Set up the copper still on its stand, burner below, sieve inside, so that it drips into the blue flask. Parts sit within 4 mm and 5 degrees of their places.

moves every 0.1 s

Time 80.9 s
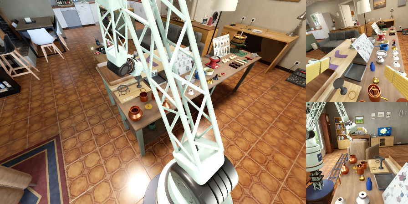C546 R486607461538542582578533447176e480464352

R500500500500500500460
R502503501499500500460
R505507503498501500460
R510515507496502501460
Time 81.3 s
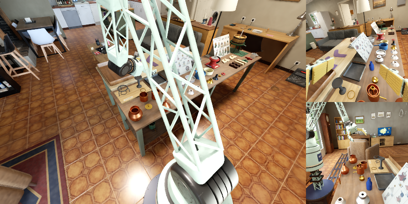C546 R487609462539544581577532445145e480464353

R514524511493503503460
R520531514489504504460
R523535515485504506460
R524536516483503507460
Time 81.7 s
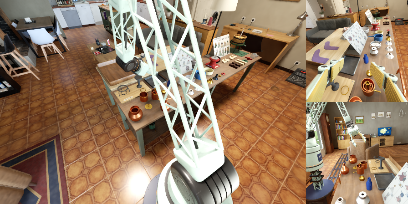C546 R496623468541559569572526435087e485468361

R523534515483502508460
R520532514483500509462
R519529512483498509500
R518526512484497509500
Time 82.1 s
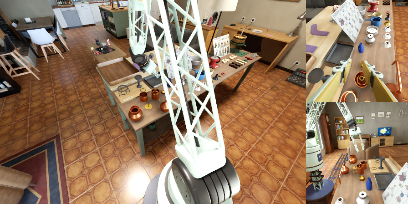C546 R505638474534579551569516429042e496471370

R516523511487497508500
R513520509489496507500
R511518508490496507500
R511516507491496506500
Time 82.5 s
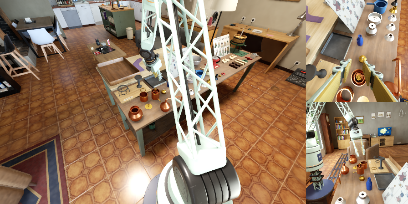C546 R511647478524589538571511430042e506475378

R510515507492495505500
R509515506492495505500
R510515506492495504500
R510516507493495504500
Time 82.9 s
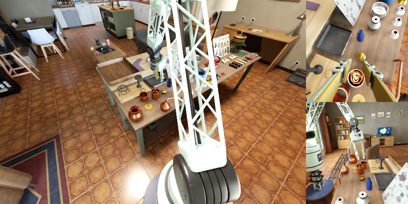C546 R515653481516594529575507434042e513480385

R510517507492495504500
R512518507491494505500
R512521508491492505500
R515525510490491505500
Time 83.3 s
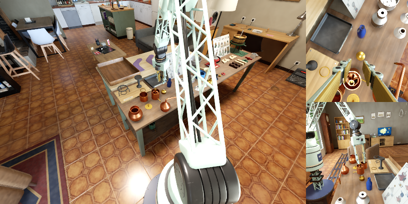C546 R520662485508598516581503441042e520488394

R516529511489490505500
R517530512490490505500
R514527510492492504500
R510521507495494502500
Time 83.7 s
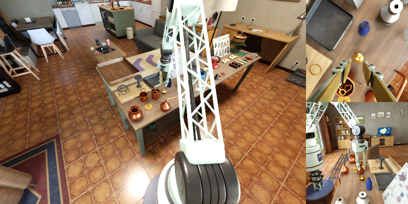C546 R527674489501600501588500452042e529503406

R506514504498496501500
R503507501
R502502500500500500500
R500501500500500500500
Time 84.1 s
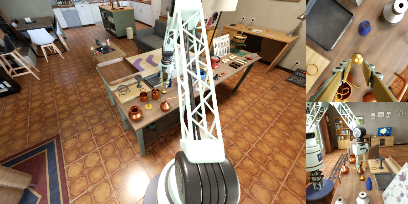C546 R528677490500600499589500455042e530507409

hold
hold
R500503500
R500507500
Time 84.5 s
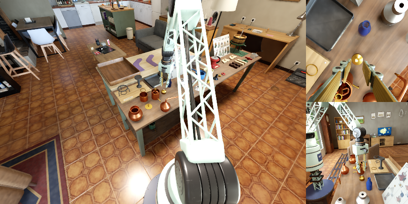C546 R528678490500600500589500455042e530507409

R500515500
R501523500
R501526500
R501523500
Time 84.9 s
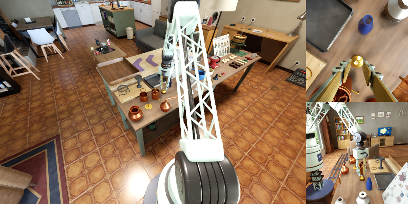C546 R528688490500600499589500455042e530513413

R500516500
R500511499
R500507499
R500502500
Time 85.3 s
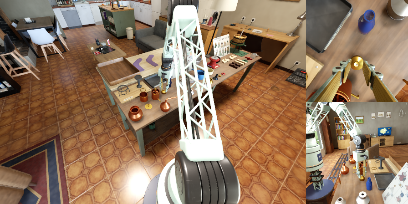C546 R529692490500600500589500455042e530517415

hold
hold
R500500500500500500460
R500500500500500500460
R500500500500500500460
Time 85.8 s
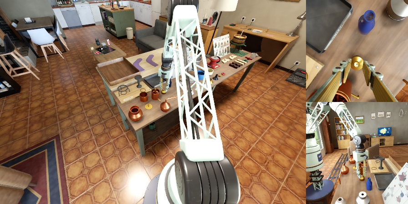C546 R529692490500600500589500455039e530517415

R500500500500500500461
hold
hold
hold
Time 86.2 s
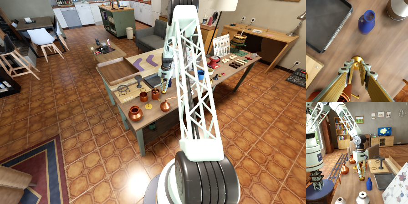C546 R529692490500600500589500455018e530517415

R500497500
R500491500
R499481500
R497471500
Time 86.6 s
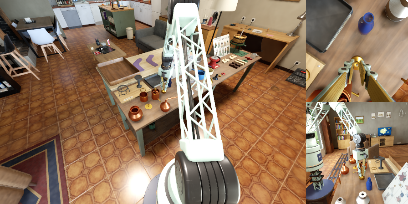C546 R528688490500600500589500455018e530514413

R491462500
R483456499
R474458499
R467462499
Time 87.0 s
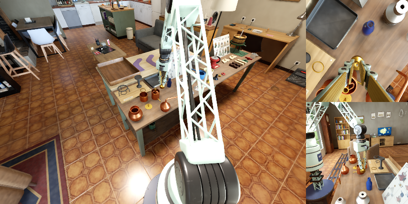C546 R521670490500600501589500455018e526502406

R461469499
R457474499
R454480498
R452484498
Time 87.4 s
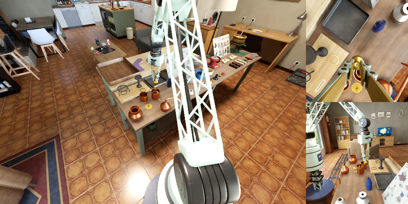C546 R503658489501600500589499455018e515497400

R450488498
R450491498
R449494498
R449496498
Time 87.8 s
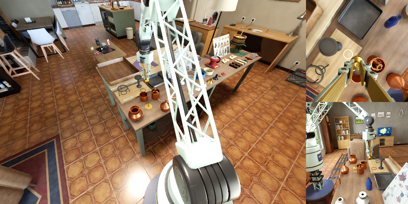C546 R480654488501600500589499455018e502497398

R449499498
R450501498
R450503497
R449504498
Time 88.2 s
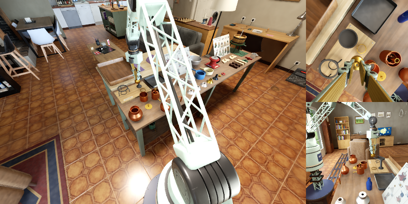C546 R458654487501600499589499455018e489501397

R449506498
R450510497
R451512498
R454513498
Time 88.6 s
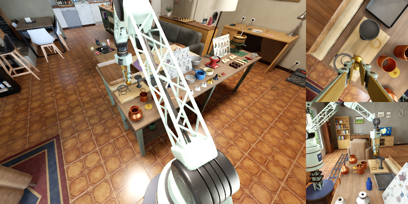C546 R436658487501600499589498455018e476509397

R461515499
R470515499
R481514499
R491511500
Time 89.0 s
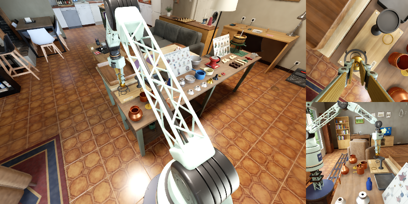C546 R422664486501600499589499455018e467517398

R497507500
hold
hold
hold
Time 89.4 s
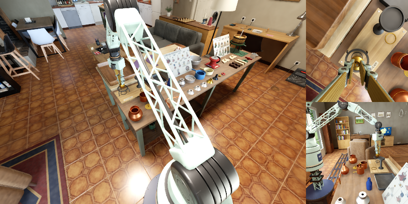C546 R421666486500600500589500455018e467517398

R500500500
R500505500
R501513500
R501524500
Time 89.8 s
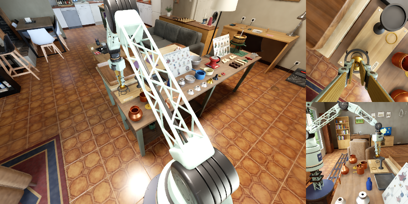C546 R421670486500600500589500455018e467519399

R500531500
R500530500
R500523500
R500515500
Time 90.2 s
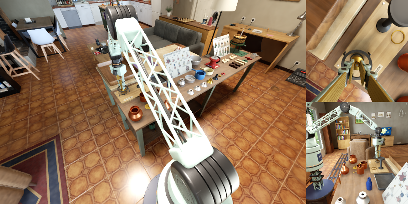C546 R421682486500600499589500455018e465526403

R500510500
R500507500
R500508500
R500509500
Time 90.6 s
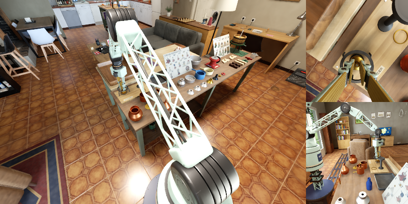C546 R421686486500600500589500455018e465529403

R500507500
hold
hold
R500500500
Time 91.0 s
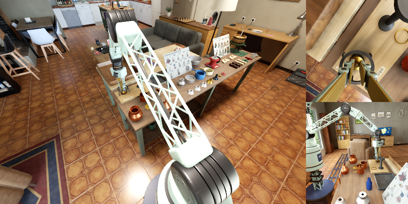C546 R421687486500600500589500455018e464530404

hold
R500500500500500500510
R500500500500500500507
hold
hold
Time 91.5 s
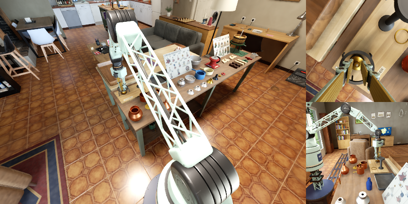C546 R421687486500600500589500455029e464530404

hold
R500495500
R500488500
R500478500
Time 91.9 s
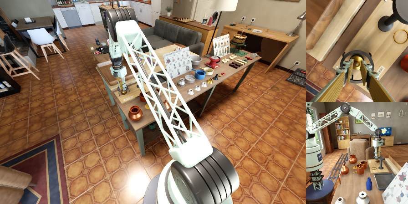C546 R421685486500600500589500455026e465528403

R500471500
R500468500
R500471500
R500480500
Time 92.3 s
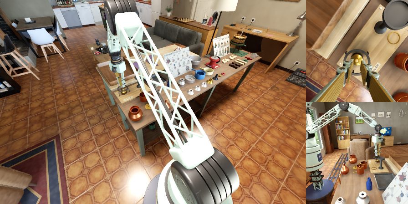C546 R421672486500600500589501455026e467520400

R500488500
R500496500
R500499500
hold
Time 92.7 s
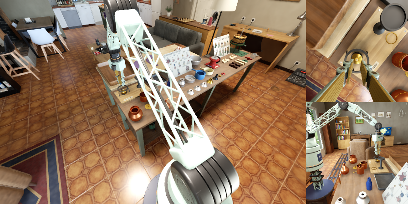C546 R421669486500600500589500455026e467519399

hold
R502499495501500499540
R505499487502500499540
R508497475504500498540
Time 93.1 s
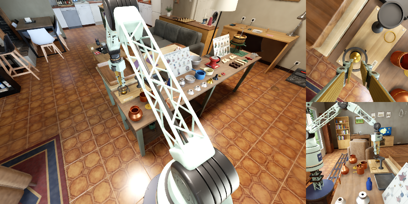C546 R423669482501600502589500455030e467516397

R512496466507500496540
R515494457510500495540
R518493453511500493540
R517493455511500492540
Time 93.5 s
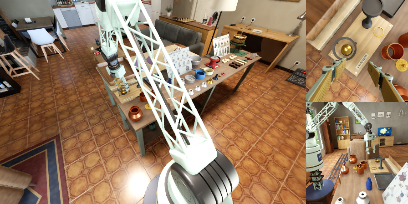C546 R429666463507598518589502455086e466498383

R514495461510500492528
R513496466509500493500
R511496469509501493500
R511497471509501493500
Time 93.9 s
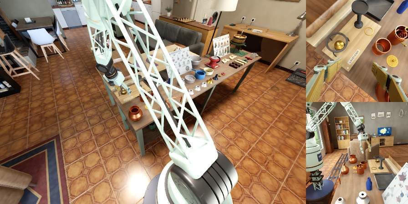C546 R434665448515593533589502455107e461488370

R511497472509501493500
R511497471509501493500
R511497469510500493500
R513496466511500492500
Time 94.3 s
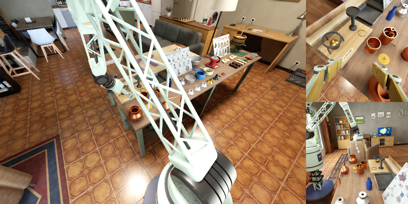C546 R439663435522586547590502456107e455484361

R514496463512501492500
R516496458513501491500
R518496453514501491500
R518497452514501491500
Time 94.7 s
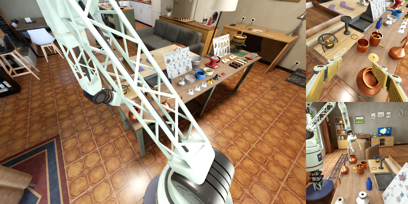C546 R446661415529572562590502456107e443484349

R518497453513502491500
R517498460510502493500
R515500467507502494500
R511502478505502495500
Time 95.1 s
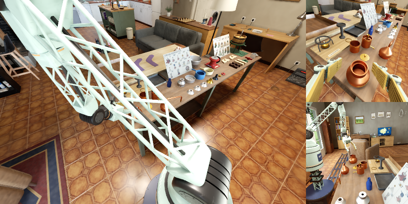C546 R453660398534561572590502456107e428490337

R507504487
R504504495
R502502499500501498500
hold
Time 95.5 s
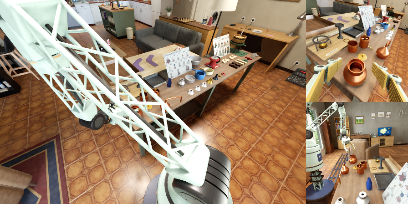C546 R454662396536559573589500455107e424494335

R500500500
hold
R501504502
R503509506
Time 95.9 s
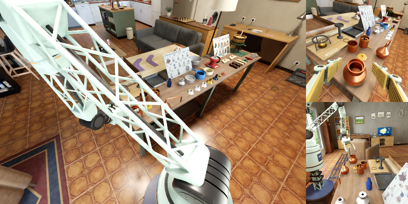C546 R455663397536559572589500455107e423494336

R506518513
R509526518
R510528518
R508523515
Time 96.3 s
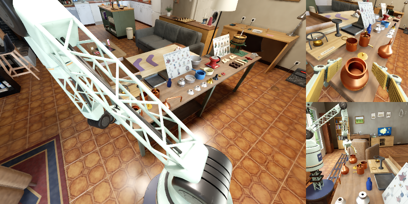C546 R459673404537559572589499454107e421505346

R505516511
R504511508
R502505504
hold
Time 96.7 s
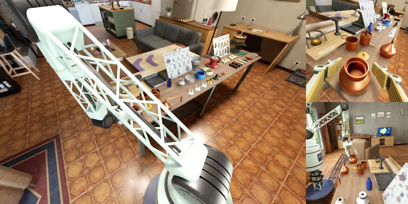C546 R460677407537559572589500455107e420510352

hold
hold
R500500500500500500460
R500500500500500500460
R500500500500500500460
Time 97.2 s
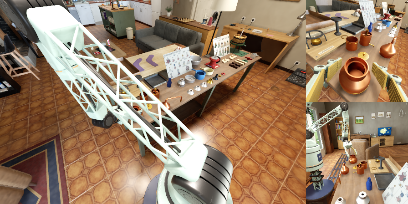C546 R460677407537559572589500455106e420510352

hold
R500500500500500500460
R500500500500500500460
R500500500500500500490
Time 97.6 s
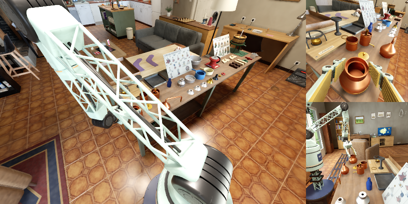C546 R460677407537559572589500455079e420510352

R500500500500500500490
R500500500500500500490
R500496500
R500491501
R496484507
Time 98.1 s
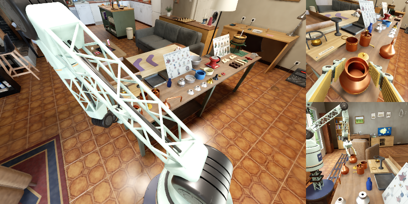C546 R460675407537559572589500455079e421509351

R491479516
R486475526500499500500
R482475535501497501500
R480477539502496501500
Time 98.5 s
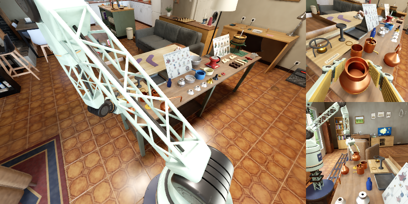C546 R453665420536560572590499456079e430498352

R478478541502496501500
R477479542502495501500
R478479542502495501500
R478480543502495501500
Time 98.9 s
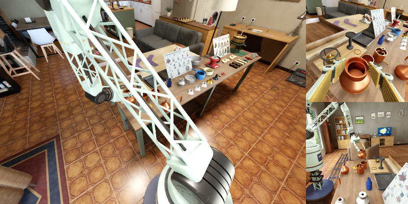C546 R444657439533560573592499460079e439493356

R478481542502495501500
R477483543502495501500
R477483543502495501500
R477484543502495501500
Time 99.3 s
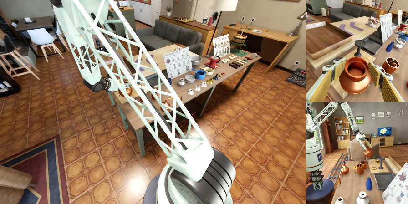C546 R434650458529560575593499465079e444492360

R476485544503495501500
R477488543502495500500
R478491541502496500500
R481495535502496501500
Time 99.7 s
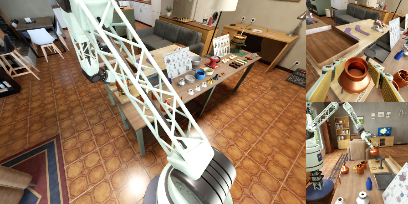C546 R424646477526560576595499468079e446495366

R485501528
R491504518503497501500
R494506509
R498505502
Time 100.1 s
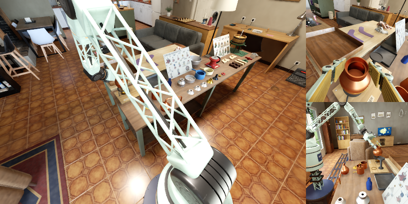C546 R420648484524558578596500471079e445500370

hold
hold
hold
R500504499
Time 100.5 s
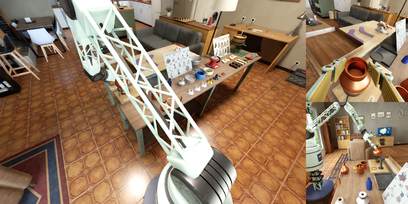C546 R421649484523558578596500471079e445501370

R499510499500500500500
R499513500
R500513499
R500511499
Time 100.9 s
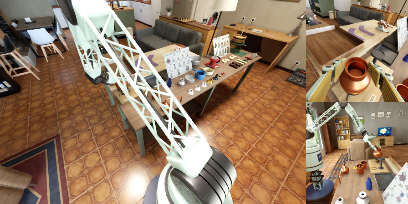C546 R420655484523558578596500471079e443505372

R500508499
R500506499
R500505499
R500503499
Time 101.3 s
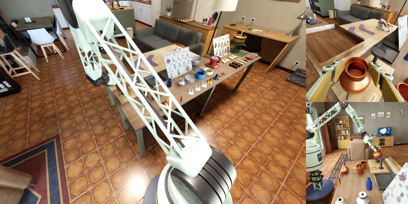C546 R420658484524558578596500471079e442507373

hold
hold
R500500500
R500501500500500500521
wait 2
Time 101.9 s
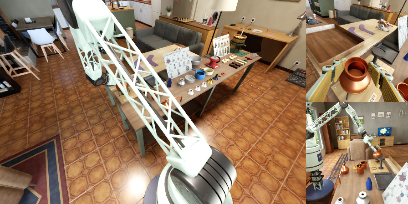C546 R420658484524558578596500471080e441507373

hold
hold
hold
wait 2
R499496497
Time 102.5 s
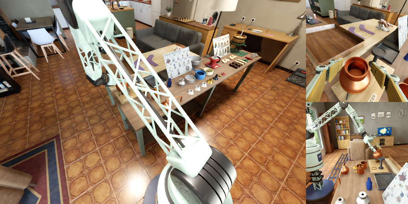C546 R420658484524558578596500471101e441508373

R498490493
R497481488
R498476483
R506476478
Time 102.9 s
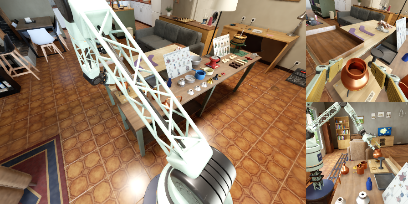C546 R419651479523558578596500472101e442501368

R517481473499501500500
R527492470499502500500
R534501466
R538511467500503499500
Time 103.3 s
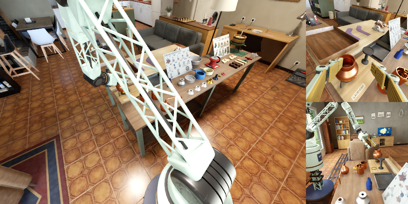C546 R430646465523559578596501471101e447491362

R539515469
R539519470500503498500
R539521471499504498500
R539523472499504499500
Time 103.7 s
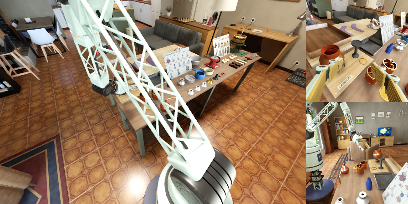C546 R446653452525558578595501469101e448491363

R539525474
R538526475500503499500
R538527475500504499500
R537528476
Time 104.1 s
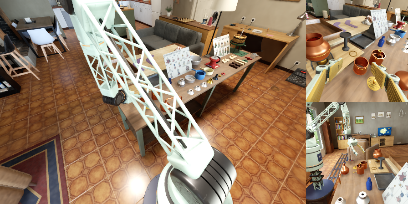C546 R463665440527557577594502466101e446498369

R537529478499503498500
R536530481
R533530483500503499500
R526528487
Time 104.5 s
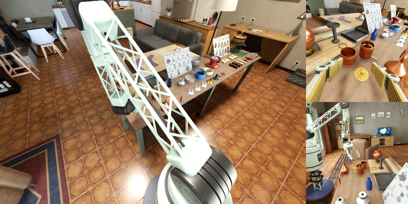C546 R478677431529557577593501464101e443512379

R519524492
R513517497
R507511501
R502506501
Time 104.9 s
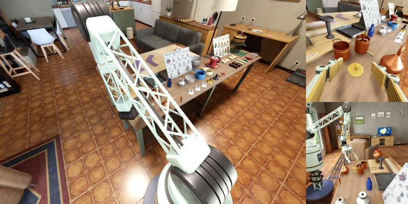C546 R484685429530557577593501463101e442522385

hold
hold
hold
R501504502500501500460
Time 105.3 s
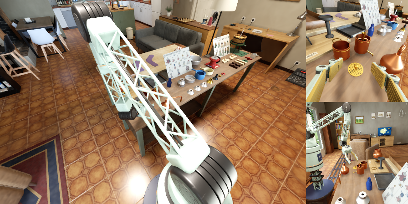C546 R484686429530557576593500463101e442522385

R503508506500501500460
R504515511500500500460
R506520514500499500460
R506520514500499500464
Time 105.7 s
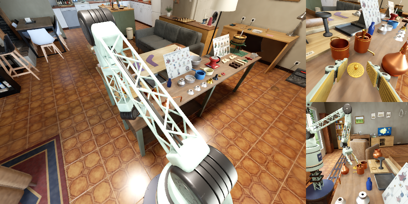C546 R486692434531557576593500462062e444529390

R505516512
R503511509
R502507506
R501503502
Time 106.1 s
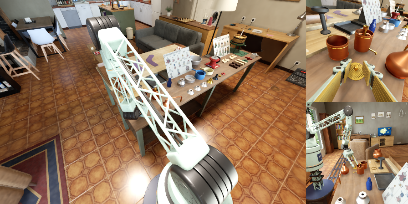C546 R488697438531557576593500463040e446534395

hold
hold
hold
R500500500499500500460
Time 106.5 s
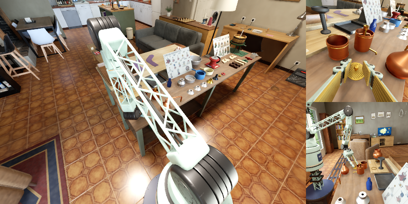C546 R488698438530557576593500463040e447535395

hold
hold
hold
hold
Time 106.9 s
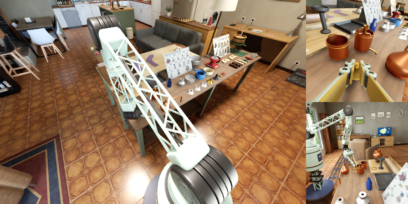C546 R488698438530558576593500463014e447534395

hold
R500497500
R500491500
R499480500
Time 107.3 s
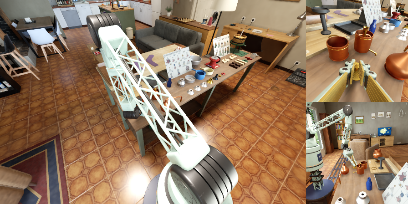C546 R488695438530558576593500463014e447532395

R498468501
R496458502500500500500
R493451505
R489449508500500500500
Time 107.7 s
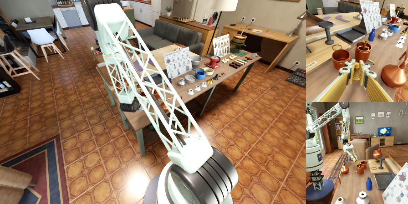C546 R485676439530558576593500464014e453513386

R484449511501499500500
R479452515
R474456518501499500500
R470460521501499500500
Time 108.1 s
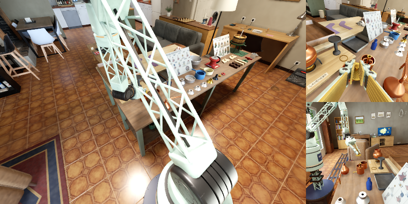C546 R475655446529558577594500465014e459491372

R465465523501498500500
R462471526501497500500
R460476528
R458481529502497501500
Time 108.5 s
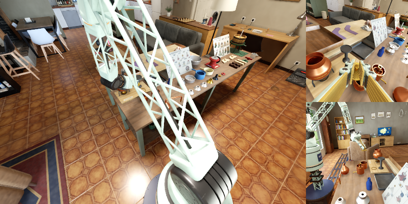C546 R458643458528558577594499466014e460483364

R456486529
R456491530502497501500
R456496530501497500500
R455499530501496501500
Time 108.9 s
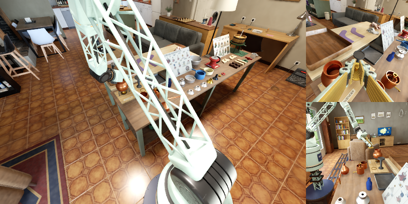C546 R439640471527558577595499468014e454486363

R456502529
R462505527502497501500
R469508522
R478508516
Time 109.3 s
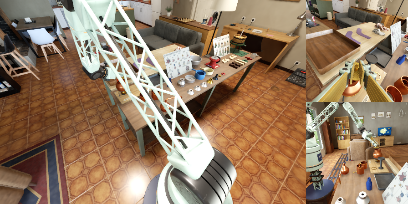C546 R423642482525557578595499469014e447495367

R486508509
R494506504
hold
R501501500
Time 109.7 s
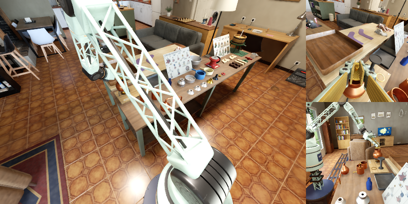C546 R420644484524556579596500471014e445499368

R500500500
hold
hold
R500506500
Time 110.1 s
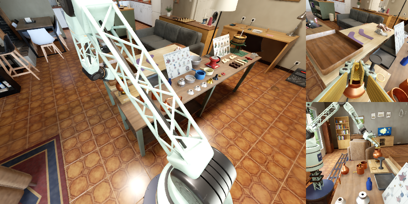C546 R420644484524557579596500471014e445498368

R500511500
R500515501
R500515500
R500513500
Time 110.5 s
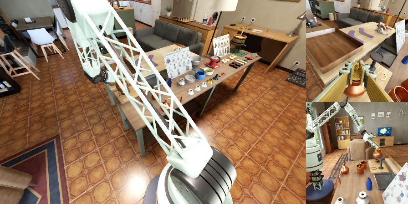C546 R420650484524557579596500471014e443503370

R501511500
R501509500
R500508500
R500507500
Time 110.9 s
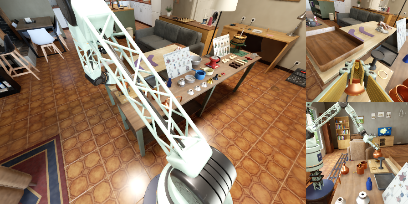C546 R420654484524557579596500471014e442505372

R500506500499500500500
R500504500
hold
hold
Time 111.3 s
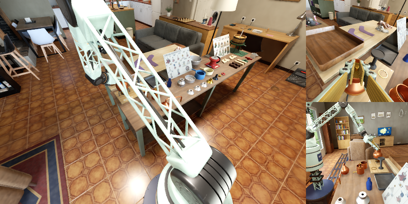C546 R420655484524557579596500471014e442506373

R500503500500500500514
R500503500500500500500
hold
hold
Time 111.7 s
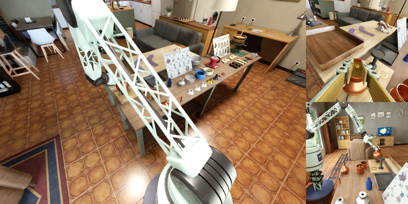C546 R420656484524557579596500471028e442507373

hold
hold
R499497498
R499493494
R497486489
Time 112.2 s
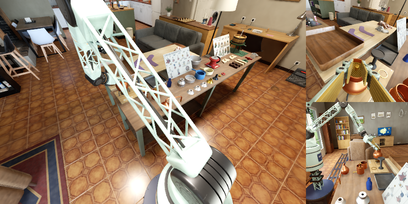C546 R420654483524557579596500471028e442505372

R495480485
R496480485
R498486489
R498493495
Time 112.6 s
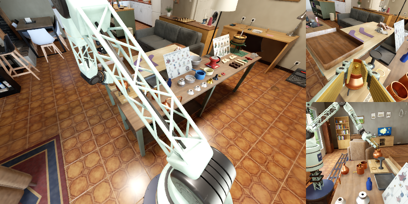C546 R418647477523557579596501471028e442498366

R499497498
hold
hold
R499497496500500500540
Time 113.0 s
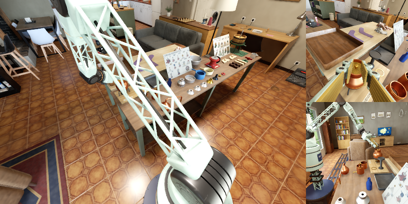C546 R418646476524557579596500471028e442498365

R499495490500500500540
R504493480500500500540
R512495472500500500540
R525503470500500500540
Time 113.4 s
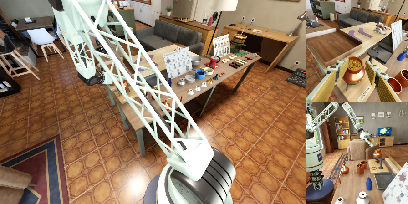C546 R420643468523557579596501472070e443493361

R535514472499501499536
R541522477
R542524481
R544527486
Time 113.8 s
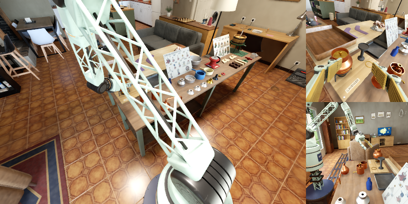C546 R437651457523557579596501472106e445492362

R544528488
R543529489
R542531491
R541531493
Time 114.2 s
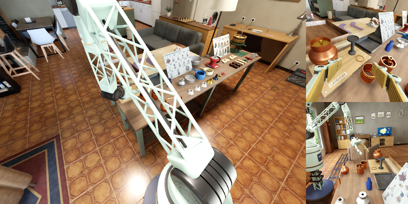C546 R455664452523557579596501472105e448499372

R539530494
R532526496
R524521498
R516515500
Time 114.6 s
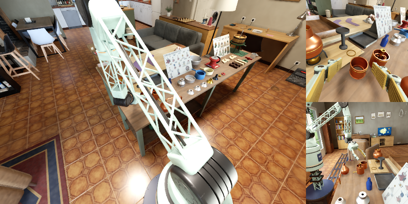C546 R470676450523557579596500471106e451510383

R508510501
R504505500
hold
hold
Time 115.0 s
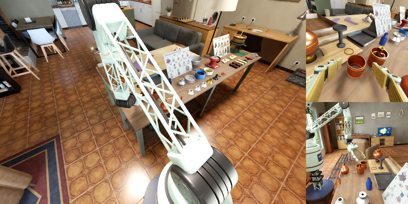C546 R472678451524557579596500471106e451512385

hold
R501505504
R502511509
R504520516
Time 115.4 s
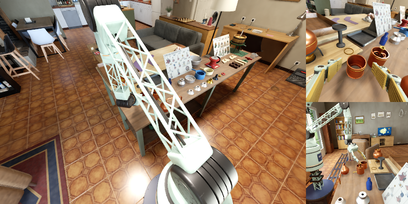C546 R473681453524557578596500471105e452514387

R506526519
R505527520
R505522516
R504515511
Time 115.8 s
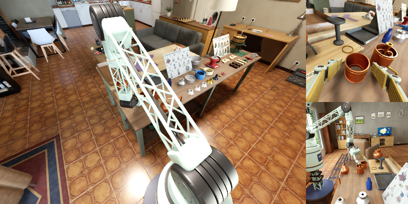C546 R475691461525557578595499470106e454525395

R502510507
R501504503
hold
R500500500
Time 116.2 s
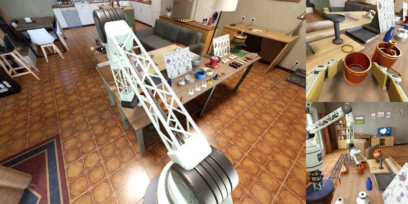C546 R476694463524557578596500471106e454528397

hold
R500500500500500501460
R500500500500500500460
R500500500500500500460
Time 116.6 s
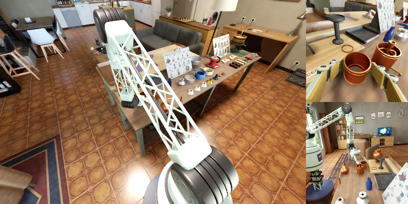C546 R475694463524557578596500471090e455528397

R500500500500500500460
R500500500500500500460
R500500500500500500490
R500499500500500500490
R500494500500500500490
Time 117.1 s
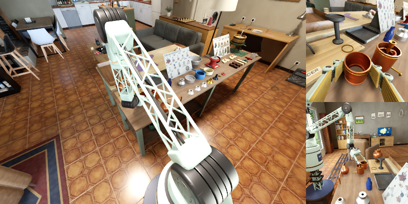C546 R476694463524557578596500471079e455528397

R500487500
R498476500
R496466501
R491458503500499500500
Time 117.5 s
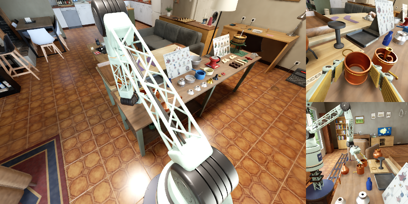C546 R475684463524557579596500471079e457518393

R486453506
R481453508500499500500
R476454509500499499500
R472457511
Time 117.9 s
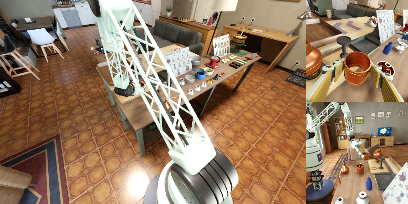C546 R467664466522558579596500473079e460500381

R470458512501498500500
R469461513
R467463513501497501500
R463466514
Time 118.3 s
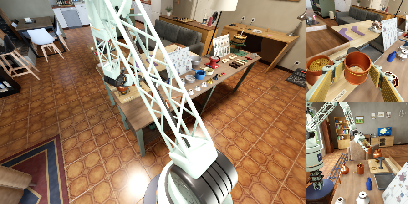C546 R453647472521558579597499475079e461488371

R462468516501497500500
R459471516502497500500
R459475516
R458483516502498501500
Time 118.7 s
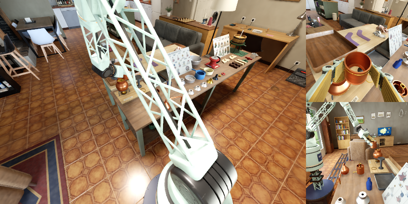C546 R435634479519557580597499477079e458485365

R460492516
R469504513
R480514508501497500500
R491515504
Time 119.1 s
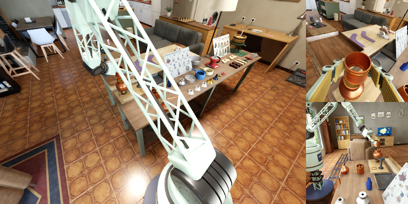C546 R421635484519557580598499478079e451491366

R498511501501498501500
R500505500
hold
hold
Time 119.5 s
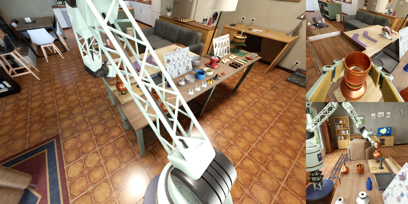C546 R420638485517557581598500480079e450493367

hold
R501506500
R501512500
R500516500500500500500
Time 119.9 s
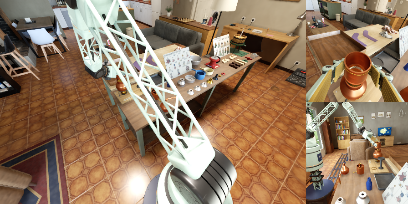C546 R421641485517557581598500480079e450494368

R500515499
R500512500
R500510500
R500508500
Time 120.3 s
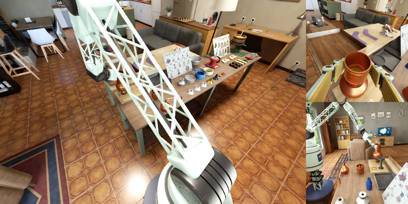C546 R421647485517557580598500480079e447499370

R500507500
hold
hold
hold
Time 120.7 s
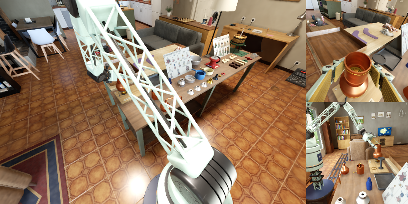C546 R421649485517557580598500479079e447500371

hold
R500501500499500500522
hold
hold
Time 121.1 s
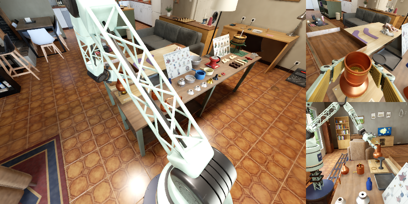C546 R421649485517558580598500480092e447500371

hold
hold
hold
R500496496
R499490492
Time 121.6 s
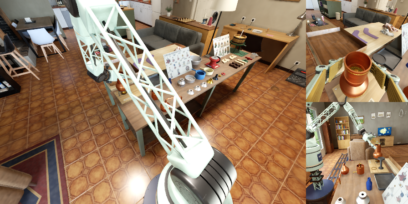C546 R421648484517558580598500480101e447499370

R497480484
R498473478
R506467475
R516468476500501499500
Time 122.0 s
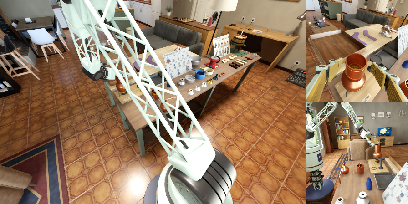C546 R421637476516557580598500480101e450489362

R530476482500502499500
R542487490
R550497499499502500500
R553504505499503500500
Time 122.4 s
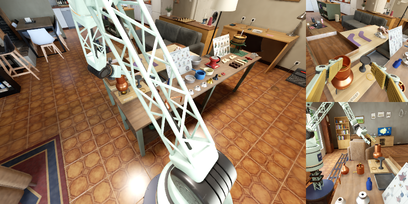C546 R437630470517557580598501479101e460479359

R553510508500503499500
R552513510
R550514512500502499500
R550516514500503499500
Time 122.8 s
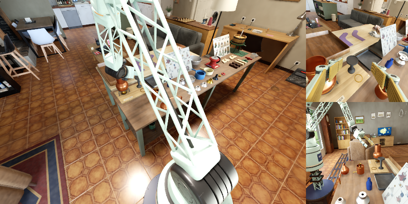C546 R460635475519557580597500477101e471479367

R548518514500503499500
R547518514500503500500
R547518515
R547520516500502499500
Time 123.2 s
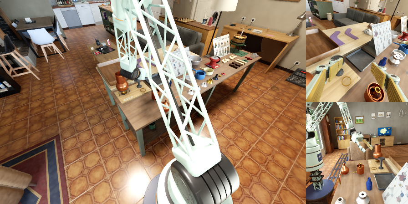C546 R482643481521557579597500474101e481484379

R547521516501502499500
R546521516501502500500
R545522517501502500500
R545522517500502500500
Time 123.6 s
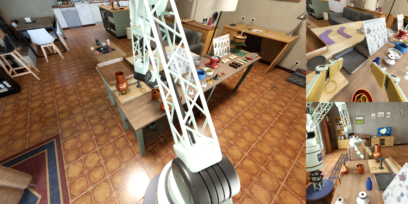C546 R502653489524556579596500471101e493492391

R544524517500502500500
R544524518
R543525519501501500500
R543525518501502500500
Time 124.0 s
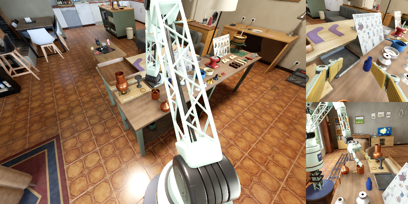C546 R522663497525556579595500469101e506501402

R540525518
R537525518
R531523516500501500500
R522519513
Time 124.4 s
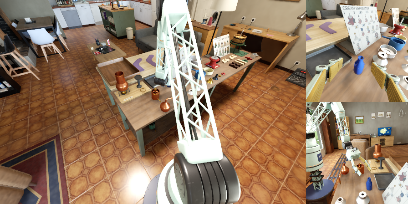C546 R538674504527556578595500467101e518512411

R513515508
R507509505
R502505502
hold
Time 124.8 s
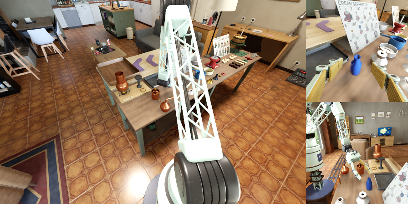C546 R542679507527556578594500467101e522517414

R500500500
hold
R500500501500500500473
R501504503
R502510507
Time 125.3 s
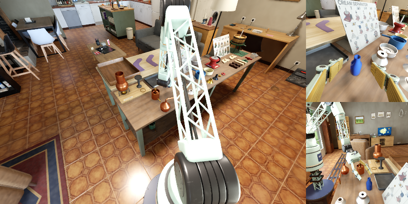C546 R542680508527556578594500467095e522517415

R504518514
R506524519
R506525519
R505521515
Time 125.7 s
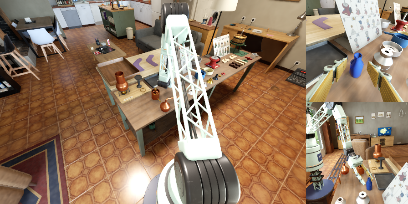C546 R545689515527556578594500467074e523527420

R504514510
R503509507
R502504503
hold
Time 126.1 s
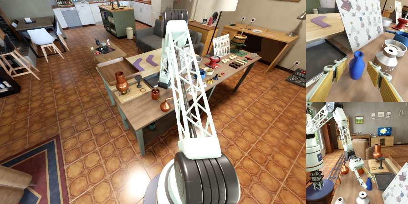C546 R546694518527556578594500467074e525532422

hold
hold
R500500500500500500460
R500500500500500500460
R500500500500500500460
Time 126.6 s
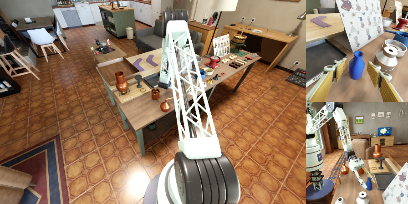C546 R546694518527556578594500467071e525532422

R500500500500500500460
R500500500500500500460
R500500500500500500490
R500499500500500500490
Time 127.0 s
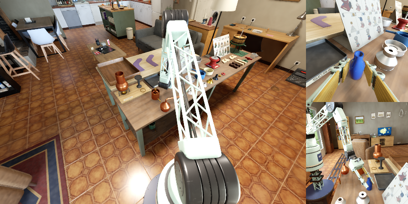C546 R546694518527556578594500467048e525532422

R499494500500500500490
R498488500
R491481497500499500500
R481476494500498500500
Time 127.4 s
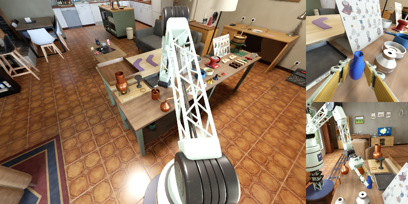C546 R544689518526556579595500468048e524528420

R469476489500498500500
R459479487500497499500
R453484485500496499500
R452487485500495500500
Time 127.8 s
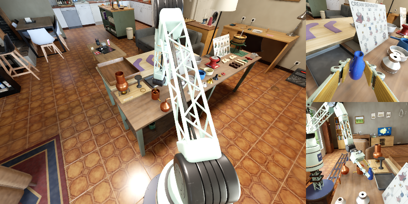C546 R528680512523556580596500473048e513519414

R451490485500494500500
R451492485500494500500
R451494484500494500500
R451496484500494501500
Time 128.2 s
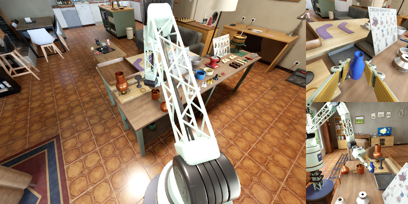C546 R506676505516556582598500481048e499514409

R451498484499494501500
R451500485499494500500
R452503485500495500500
R456506486500496501500
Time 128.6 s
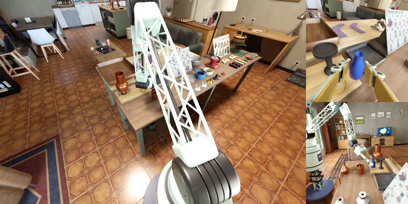C546 R484676498510556582599500488048e485513404

R464509488500496501500
R473511491
R484511495500498500500
R493510498
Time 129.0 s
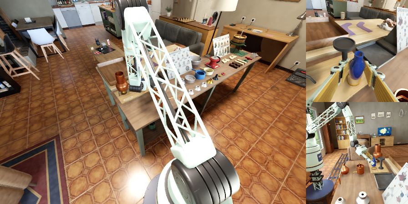C546 R472680494507556583600500492048e476517403

hold
R500501500500499501500
hold
hold
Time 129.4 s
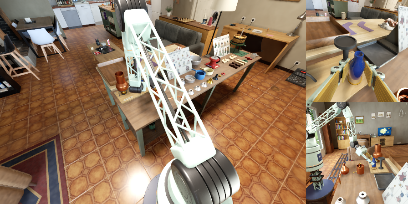C546 R471682494506556583600500493048e476519403

R500505500
R500511500
R500515501
R500515500
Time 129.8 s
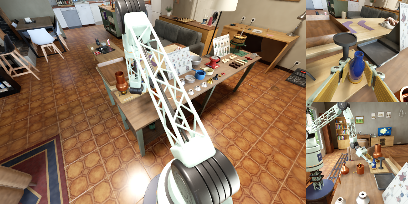C546 R472686494506556583600500493048e475522405

R500512500
R500508500
hold
R500501499
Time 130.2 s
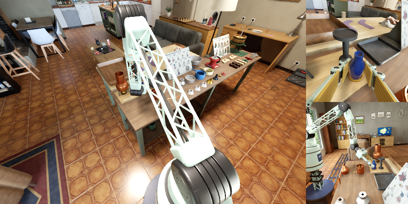C546 R471689495506556583600500493048e474526407

hold
hold
R500501500499500500522
hold
hold
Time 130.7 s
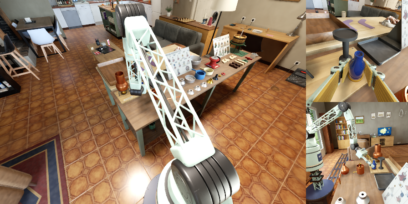C546 R471689495506556582600500493049e475525407

hold
R500500500
hold
R500499498
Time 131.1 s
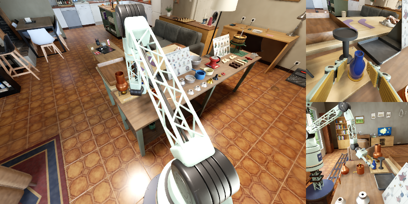C546 R471690494506556582600500493070e475526407

R500495496
R500490493
R499485488
R499482485
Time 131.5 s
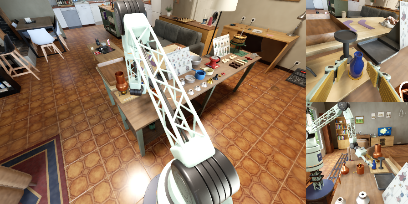C546 R471686491505556582600500493070e474521404

R499482486
R499487489
R499492493
R499496497
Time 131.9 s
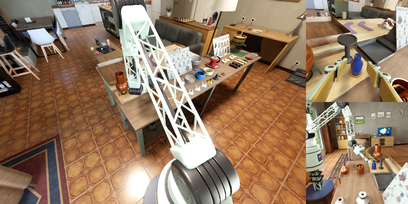C546 R471679486505556582600501493070e474515401

R500499499
hold
hold
hold
R500497496500501500538
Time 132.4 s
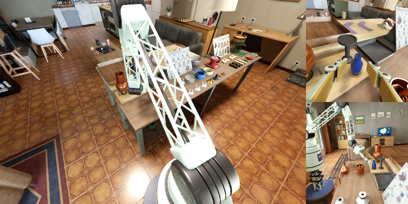C546 R471679486506556582600500493070e474515400

R500494490
R503489481
R507485474500501500500
R516483468500503500500
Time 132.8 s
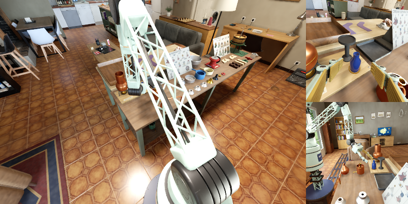C546 R472674478506556582600501492106e473509396

R525486465500504499500
R533490467501503499500
R538495470501504499500
R541500476500504499500
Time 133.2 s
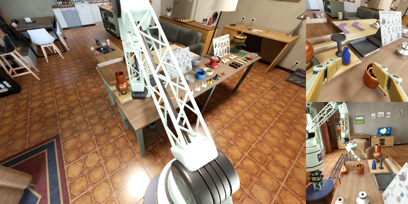C546 R486670463510556582599501488108e477504394

R540504481500504499500
R535507487
R528509492
R518509497500502500500
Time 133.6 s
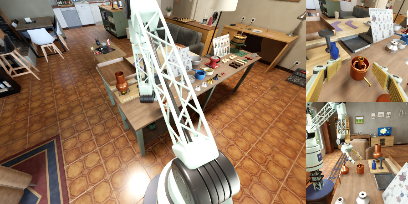C546 R501672457512556582599500485108e485507400

R509508500
hold
R502501500500501499500
hold
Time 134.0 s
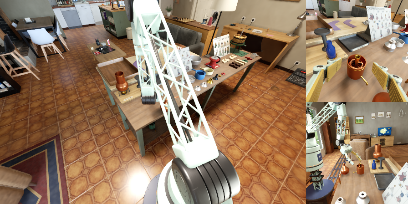C546 R503674456514556582599500483108e486510402

hold
R500503503
R500507506
R502514511
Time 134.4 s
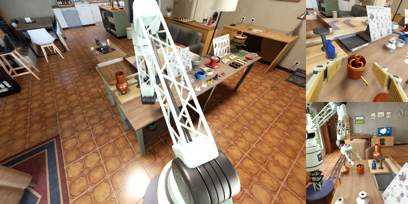C546 R503675458514556582599500483108e486511403

R503519515
R503524519
R502524519
R502520516
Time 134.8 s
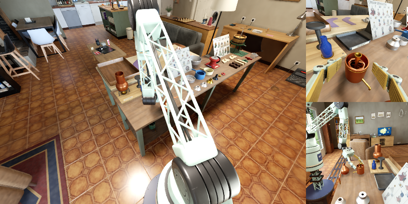C546 R505685466514556582599500483108e488521409

R502515512
R502509508
R501506504
R500503502
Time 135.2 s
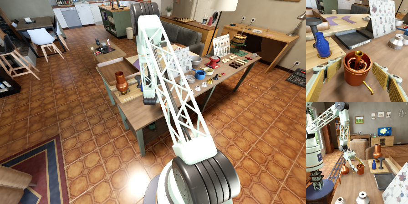C546 R505690469514556582599500483108e489526412

hold
hold
hold
R500500500500500500460
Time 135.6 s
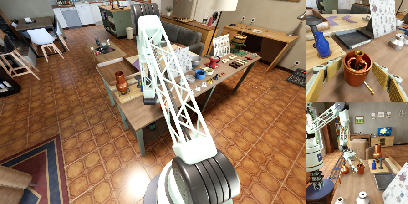C546 R505690470514556582599500483108e490526413

R500500500500500500460
R500500500500500500460
R500500500500500500460
R500500500500500500460
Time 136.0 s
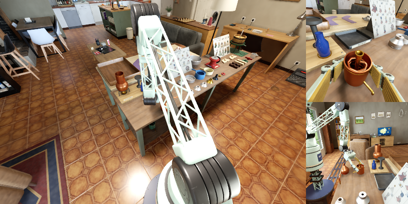C546 R505690470514556582599500483083e490526413

R500500500500500500490
R500497500500500500490
R500492500500500500490
R499482501
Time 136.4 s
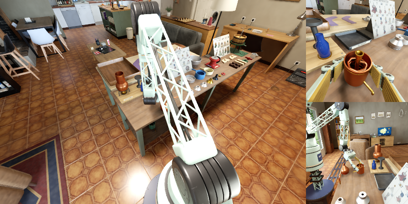C546 R505688470514556582599500483082e490524412

R498472502
R494461505
R489455509500501500500
R483455515
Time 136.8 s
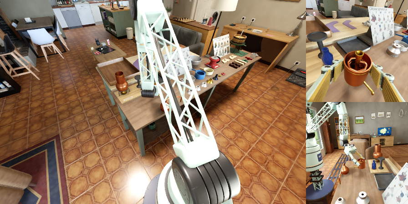C546 R502672473515557581598500483082e491508403

R478458520501502500500
R473463524
R470467526501501500500
R468472528
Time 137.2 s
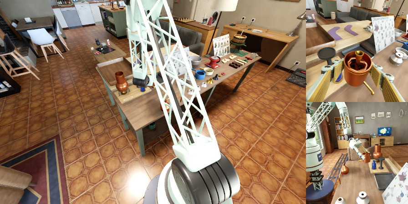C546 R490656484517557581598499480082e487495391

R467474530501500500500
R466478531
R464481532502500501500
R464484531
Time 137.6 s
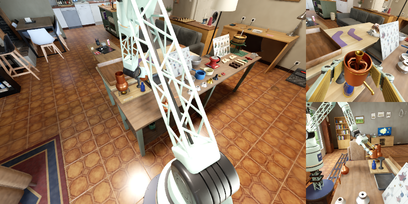C546 R475648498518557580598500478082e481492386

R465488531501500500500
R470491528
R474496523
R482499516
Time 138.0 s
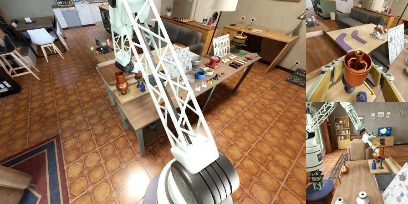C546 R462645509519557580597499477082e475496387

R489503510502499501500
R496503505
hold
hold
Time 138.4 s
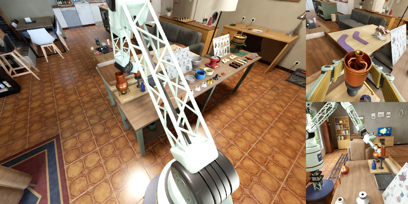C546 R460646512518556581598500478082e473499388

R500499499
hold
R500502500
R500506499
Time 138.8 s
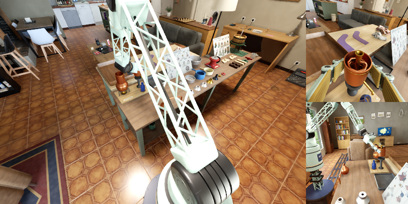C546 R460647512518556580598500478082e473499388

R500510499
R500513499
R500513500
R500510500
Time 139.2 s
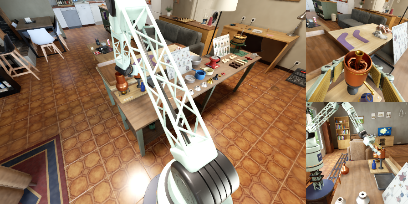C546 R460653511518556581598500478082e472503391

R500507499
R500505499
R500503500
hold
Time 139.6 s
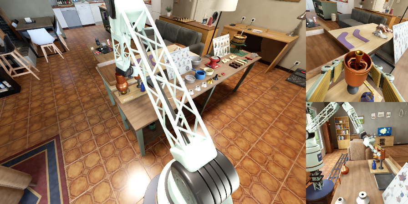C546 R460655512518556581598500478082e471505392

hold
R500501500500500500521
hold
hold
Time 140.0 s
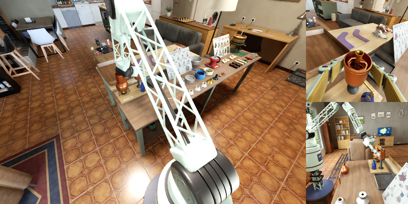C546 R460655512519556581597500478099e471505392

hold
hold
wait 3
R499496497
R498491493
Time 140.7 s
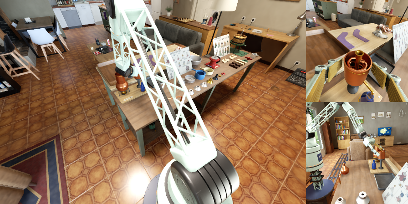C546 R460654511518556581598500478104e471504392

R497483485500501500500
R498477479500502500500
R501473470500504500500
R507474462499507500500
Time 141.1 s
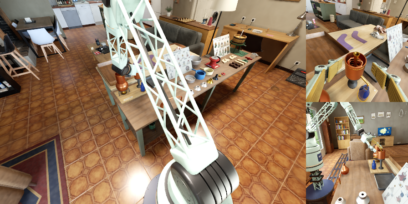C546 R459644500521556580597501474104e471495384

R514481458499510499500
R520489456499511499500
R525497457499513499500
R529501457499514499500
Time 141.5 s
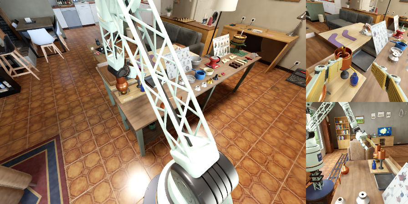C546 R468639481532556576592502460104e469486374

R530507459498515499500
R532509460498515499500
R532511462499516499500
R533513463499516499500
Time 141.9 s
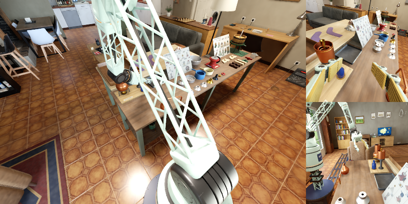C546 R482643463546557568582502443104e467484371

R534515463498516498500
R535516464498516498500
R535518465498516499500
R535519466498515499500
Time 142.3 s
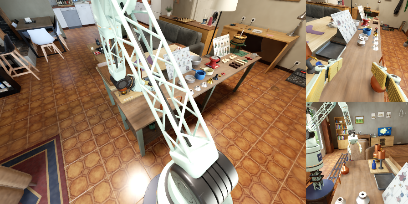C546 R496650447558558557569502427104e465487373

R536520466498514499500
R535521468498513499500
R534521470499512499500
R532521473499511499500
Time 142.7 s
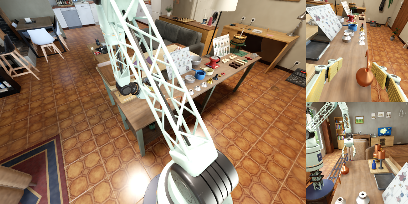C546 R511659434567558546556501417104e465493378

R528519478498508500500
R522516483498506500500
R515512489
R508508495499503499500
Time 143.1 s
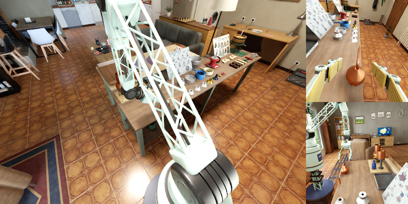C546 R519665427570559541550500414104e466498383

R504503498
R501501500
hold
hold
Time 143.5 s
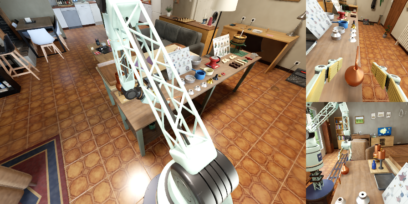C546 R520666427571559540549500413104e466499384

R503503502500500500460
R507506504500500500460
R513512508500500500460
R517515510
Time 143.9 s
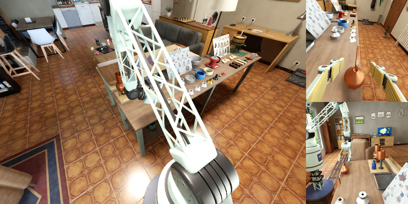C546 R524670430571558539549499413086e468502388

R517515510500499501460
R515512508500499501460
R510508505501499500469
R506506504
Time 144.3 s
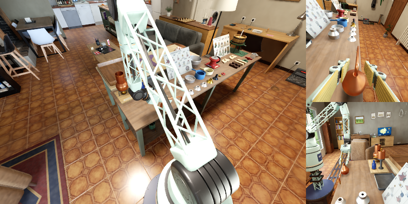C546 R530675433571559540549500413046e473507394

R503502502
hold
hold
hold
hold
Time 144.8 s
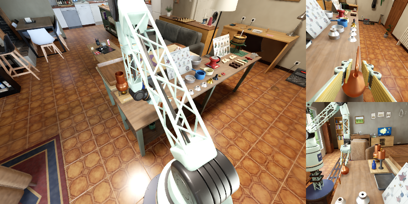C546 R530675433571558540549500413034e473507395

hold
R500501499500500500466
hold
R500500500
hold
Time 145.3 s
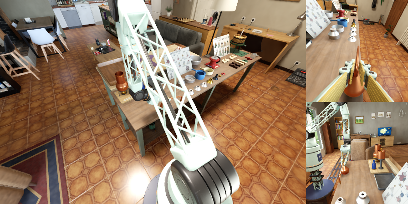C546 R530675433570558540550500413012e473508395

hold
hold
R500497500
R500491500
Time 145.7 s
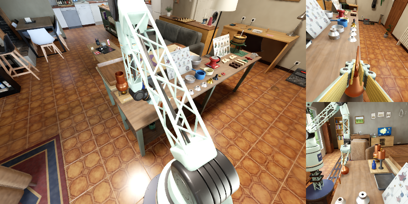C546 R531674433571558540549500413011e473507395

R497482501
R492472504
R483463508500500500500
R475460512
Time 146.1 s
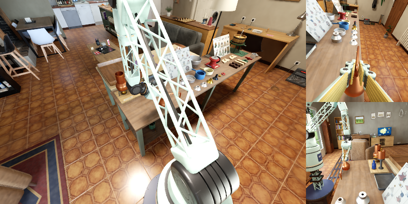C546 R525661435570560540550500413011e475496387

R469461516
R466464518501499499500
R464466519
R463467520502498499500
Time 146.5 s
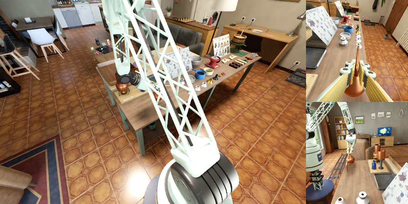C546 R510645443570560539549499413011e473485376

R462469519502498499500
R461470520502497500500
R460471520
R461472520
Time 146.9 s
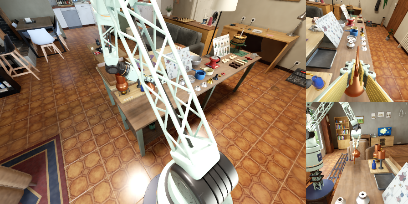C546 R492632452569560540551499414011e469481368

R460472521502497499500
R460472521
R459474520
R459475521502498500500
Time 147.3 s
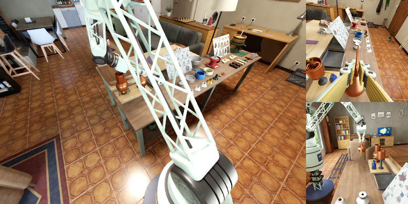C546 R474621461569560541552499415011e464481365

R459475522502497500500
R459475522
R458477522502497499500
R457478522502497499500
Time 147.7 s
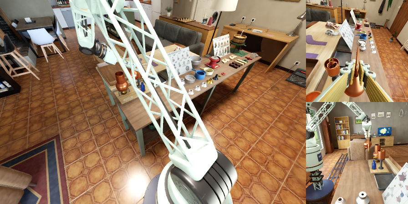C546 R456610471568560542554499416011e458485364

R457478522
R458479522
R457482523502497499500
R458484522
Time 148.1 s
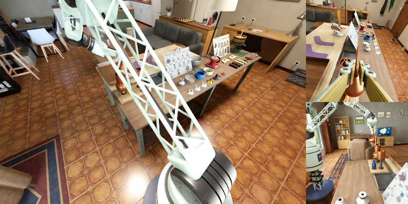C546 R437601480568560543555498416011e450493367

R462487520503497499500
R469492517
R478498512
R487504508
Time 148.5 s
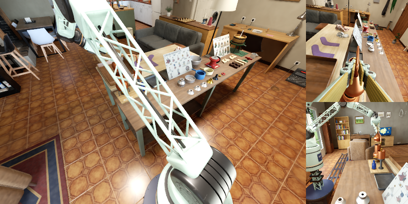C546 R424599487567559544556499417011e443503370

R494505503
hold
hold
R501499500
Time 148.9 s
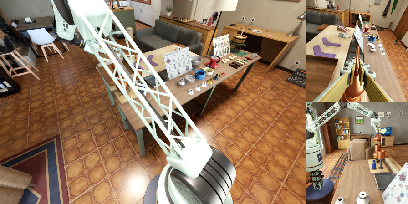C546 R423600487567558546557500418011e441504370

hold
hold
R500505500
R500511500
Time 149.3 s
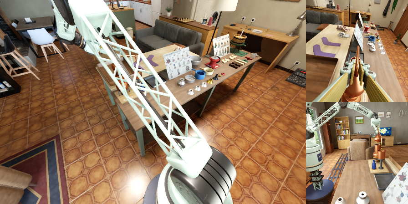C546 R423602487567559546556500417011e441504370

R500516500
R500517500500500499500
R499514500
R499511500
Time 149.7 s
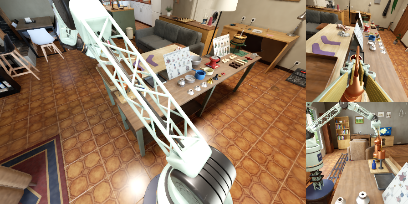C546 R423609487568558546556499417011e440508372

R500508499
R500507500
R500507500
R500506500
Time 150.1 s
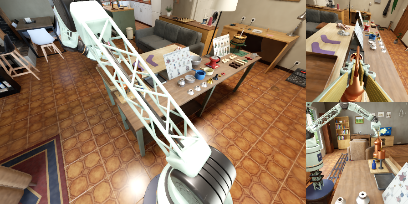C546 R423612487567558546556499417011e439509372

R500503500
hold
hold
R500501500500500500517
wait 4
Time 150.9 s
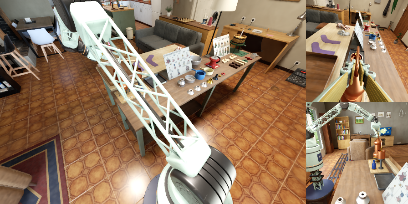C546 R423613488567558546556499417013e439510373

hold
hold
hold
R500500499
R497498498
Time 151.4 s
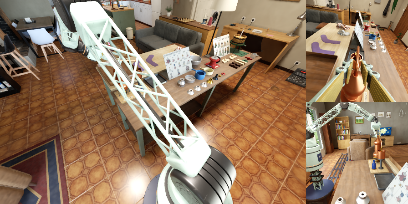C546 R423613487567558546556499417028e439510373

R493494495
R487489491
R483484488
R481483487
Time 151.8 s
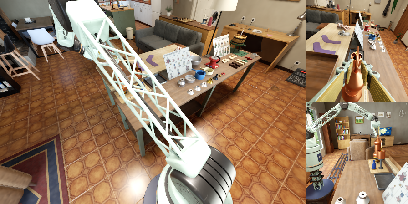C546 R418608484567558546557500418028e437509370

R483486489
R489491492
R493495496
R497497498
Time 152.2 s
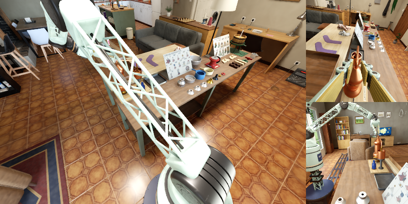C546 R413604480567558546557500418028e434508367

hold
hold
hold
R497498498500500500540
R494494496500500500540
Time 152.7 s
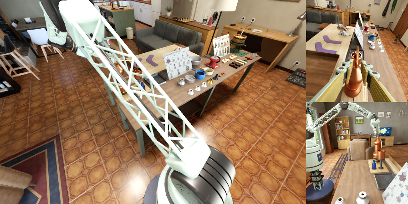C546 R412603480567558546556499417028e434508366

R488489492500500500540
R484486489500500500540
R480482486500500500540
R478481485500500500540
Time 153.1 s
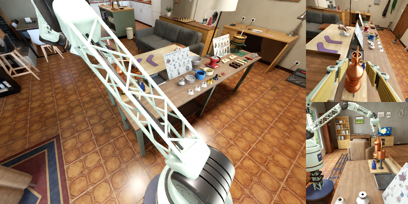C546 R405597475567558546557500418071e432507363

R479483486500500500540
R484488489500501499540
R490492493500501499540
R494496497500500499540
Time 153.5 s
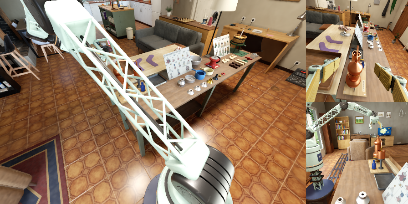C546 R398591470567559545556499417129e428508360

R498497499500500500540
R500499500500500500533
hold
hold
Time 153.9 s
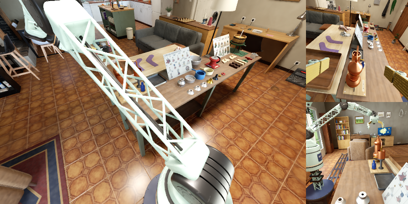C546 R397590470567558545557499418176e428508359

hold
hold
hold
hold
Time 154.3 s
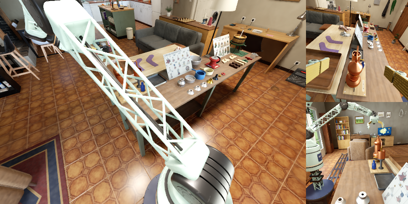C546 R397590470567558545556499417176e428508359

hold
hold
hold
hold
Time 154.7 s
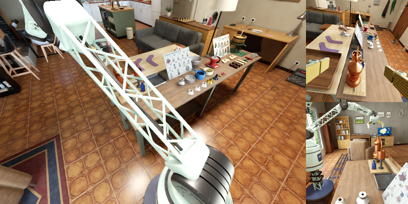C546 R397590470567558545556499417176e428508359

done
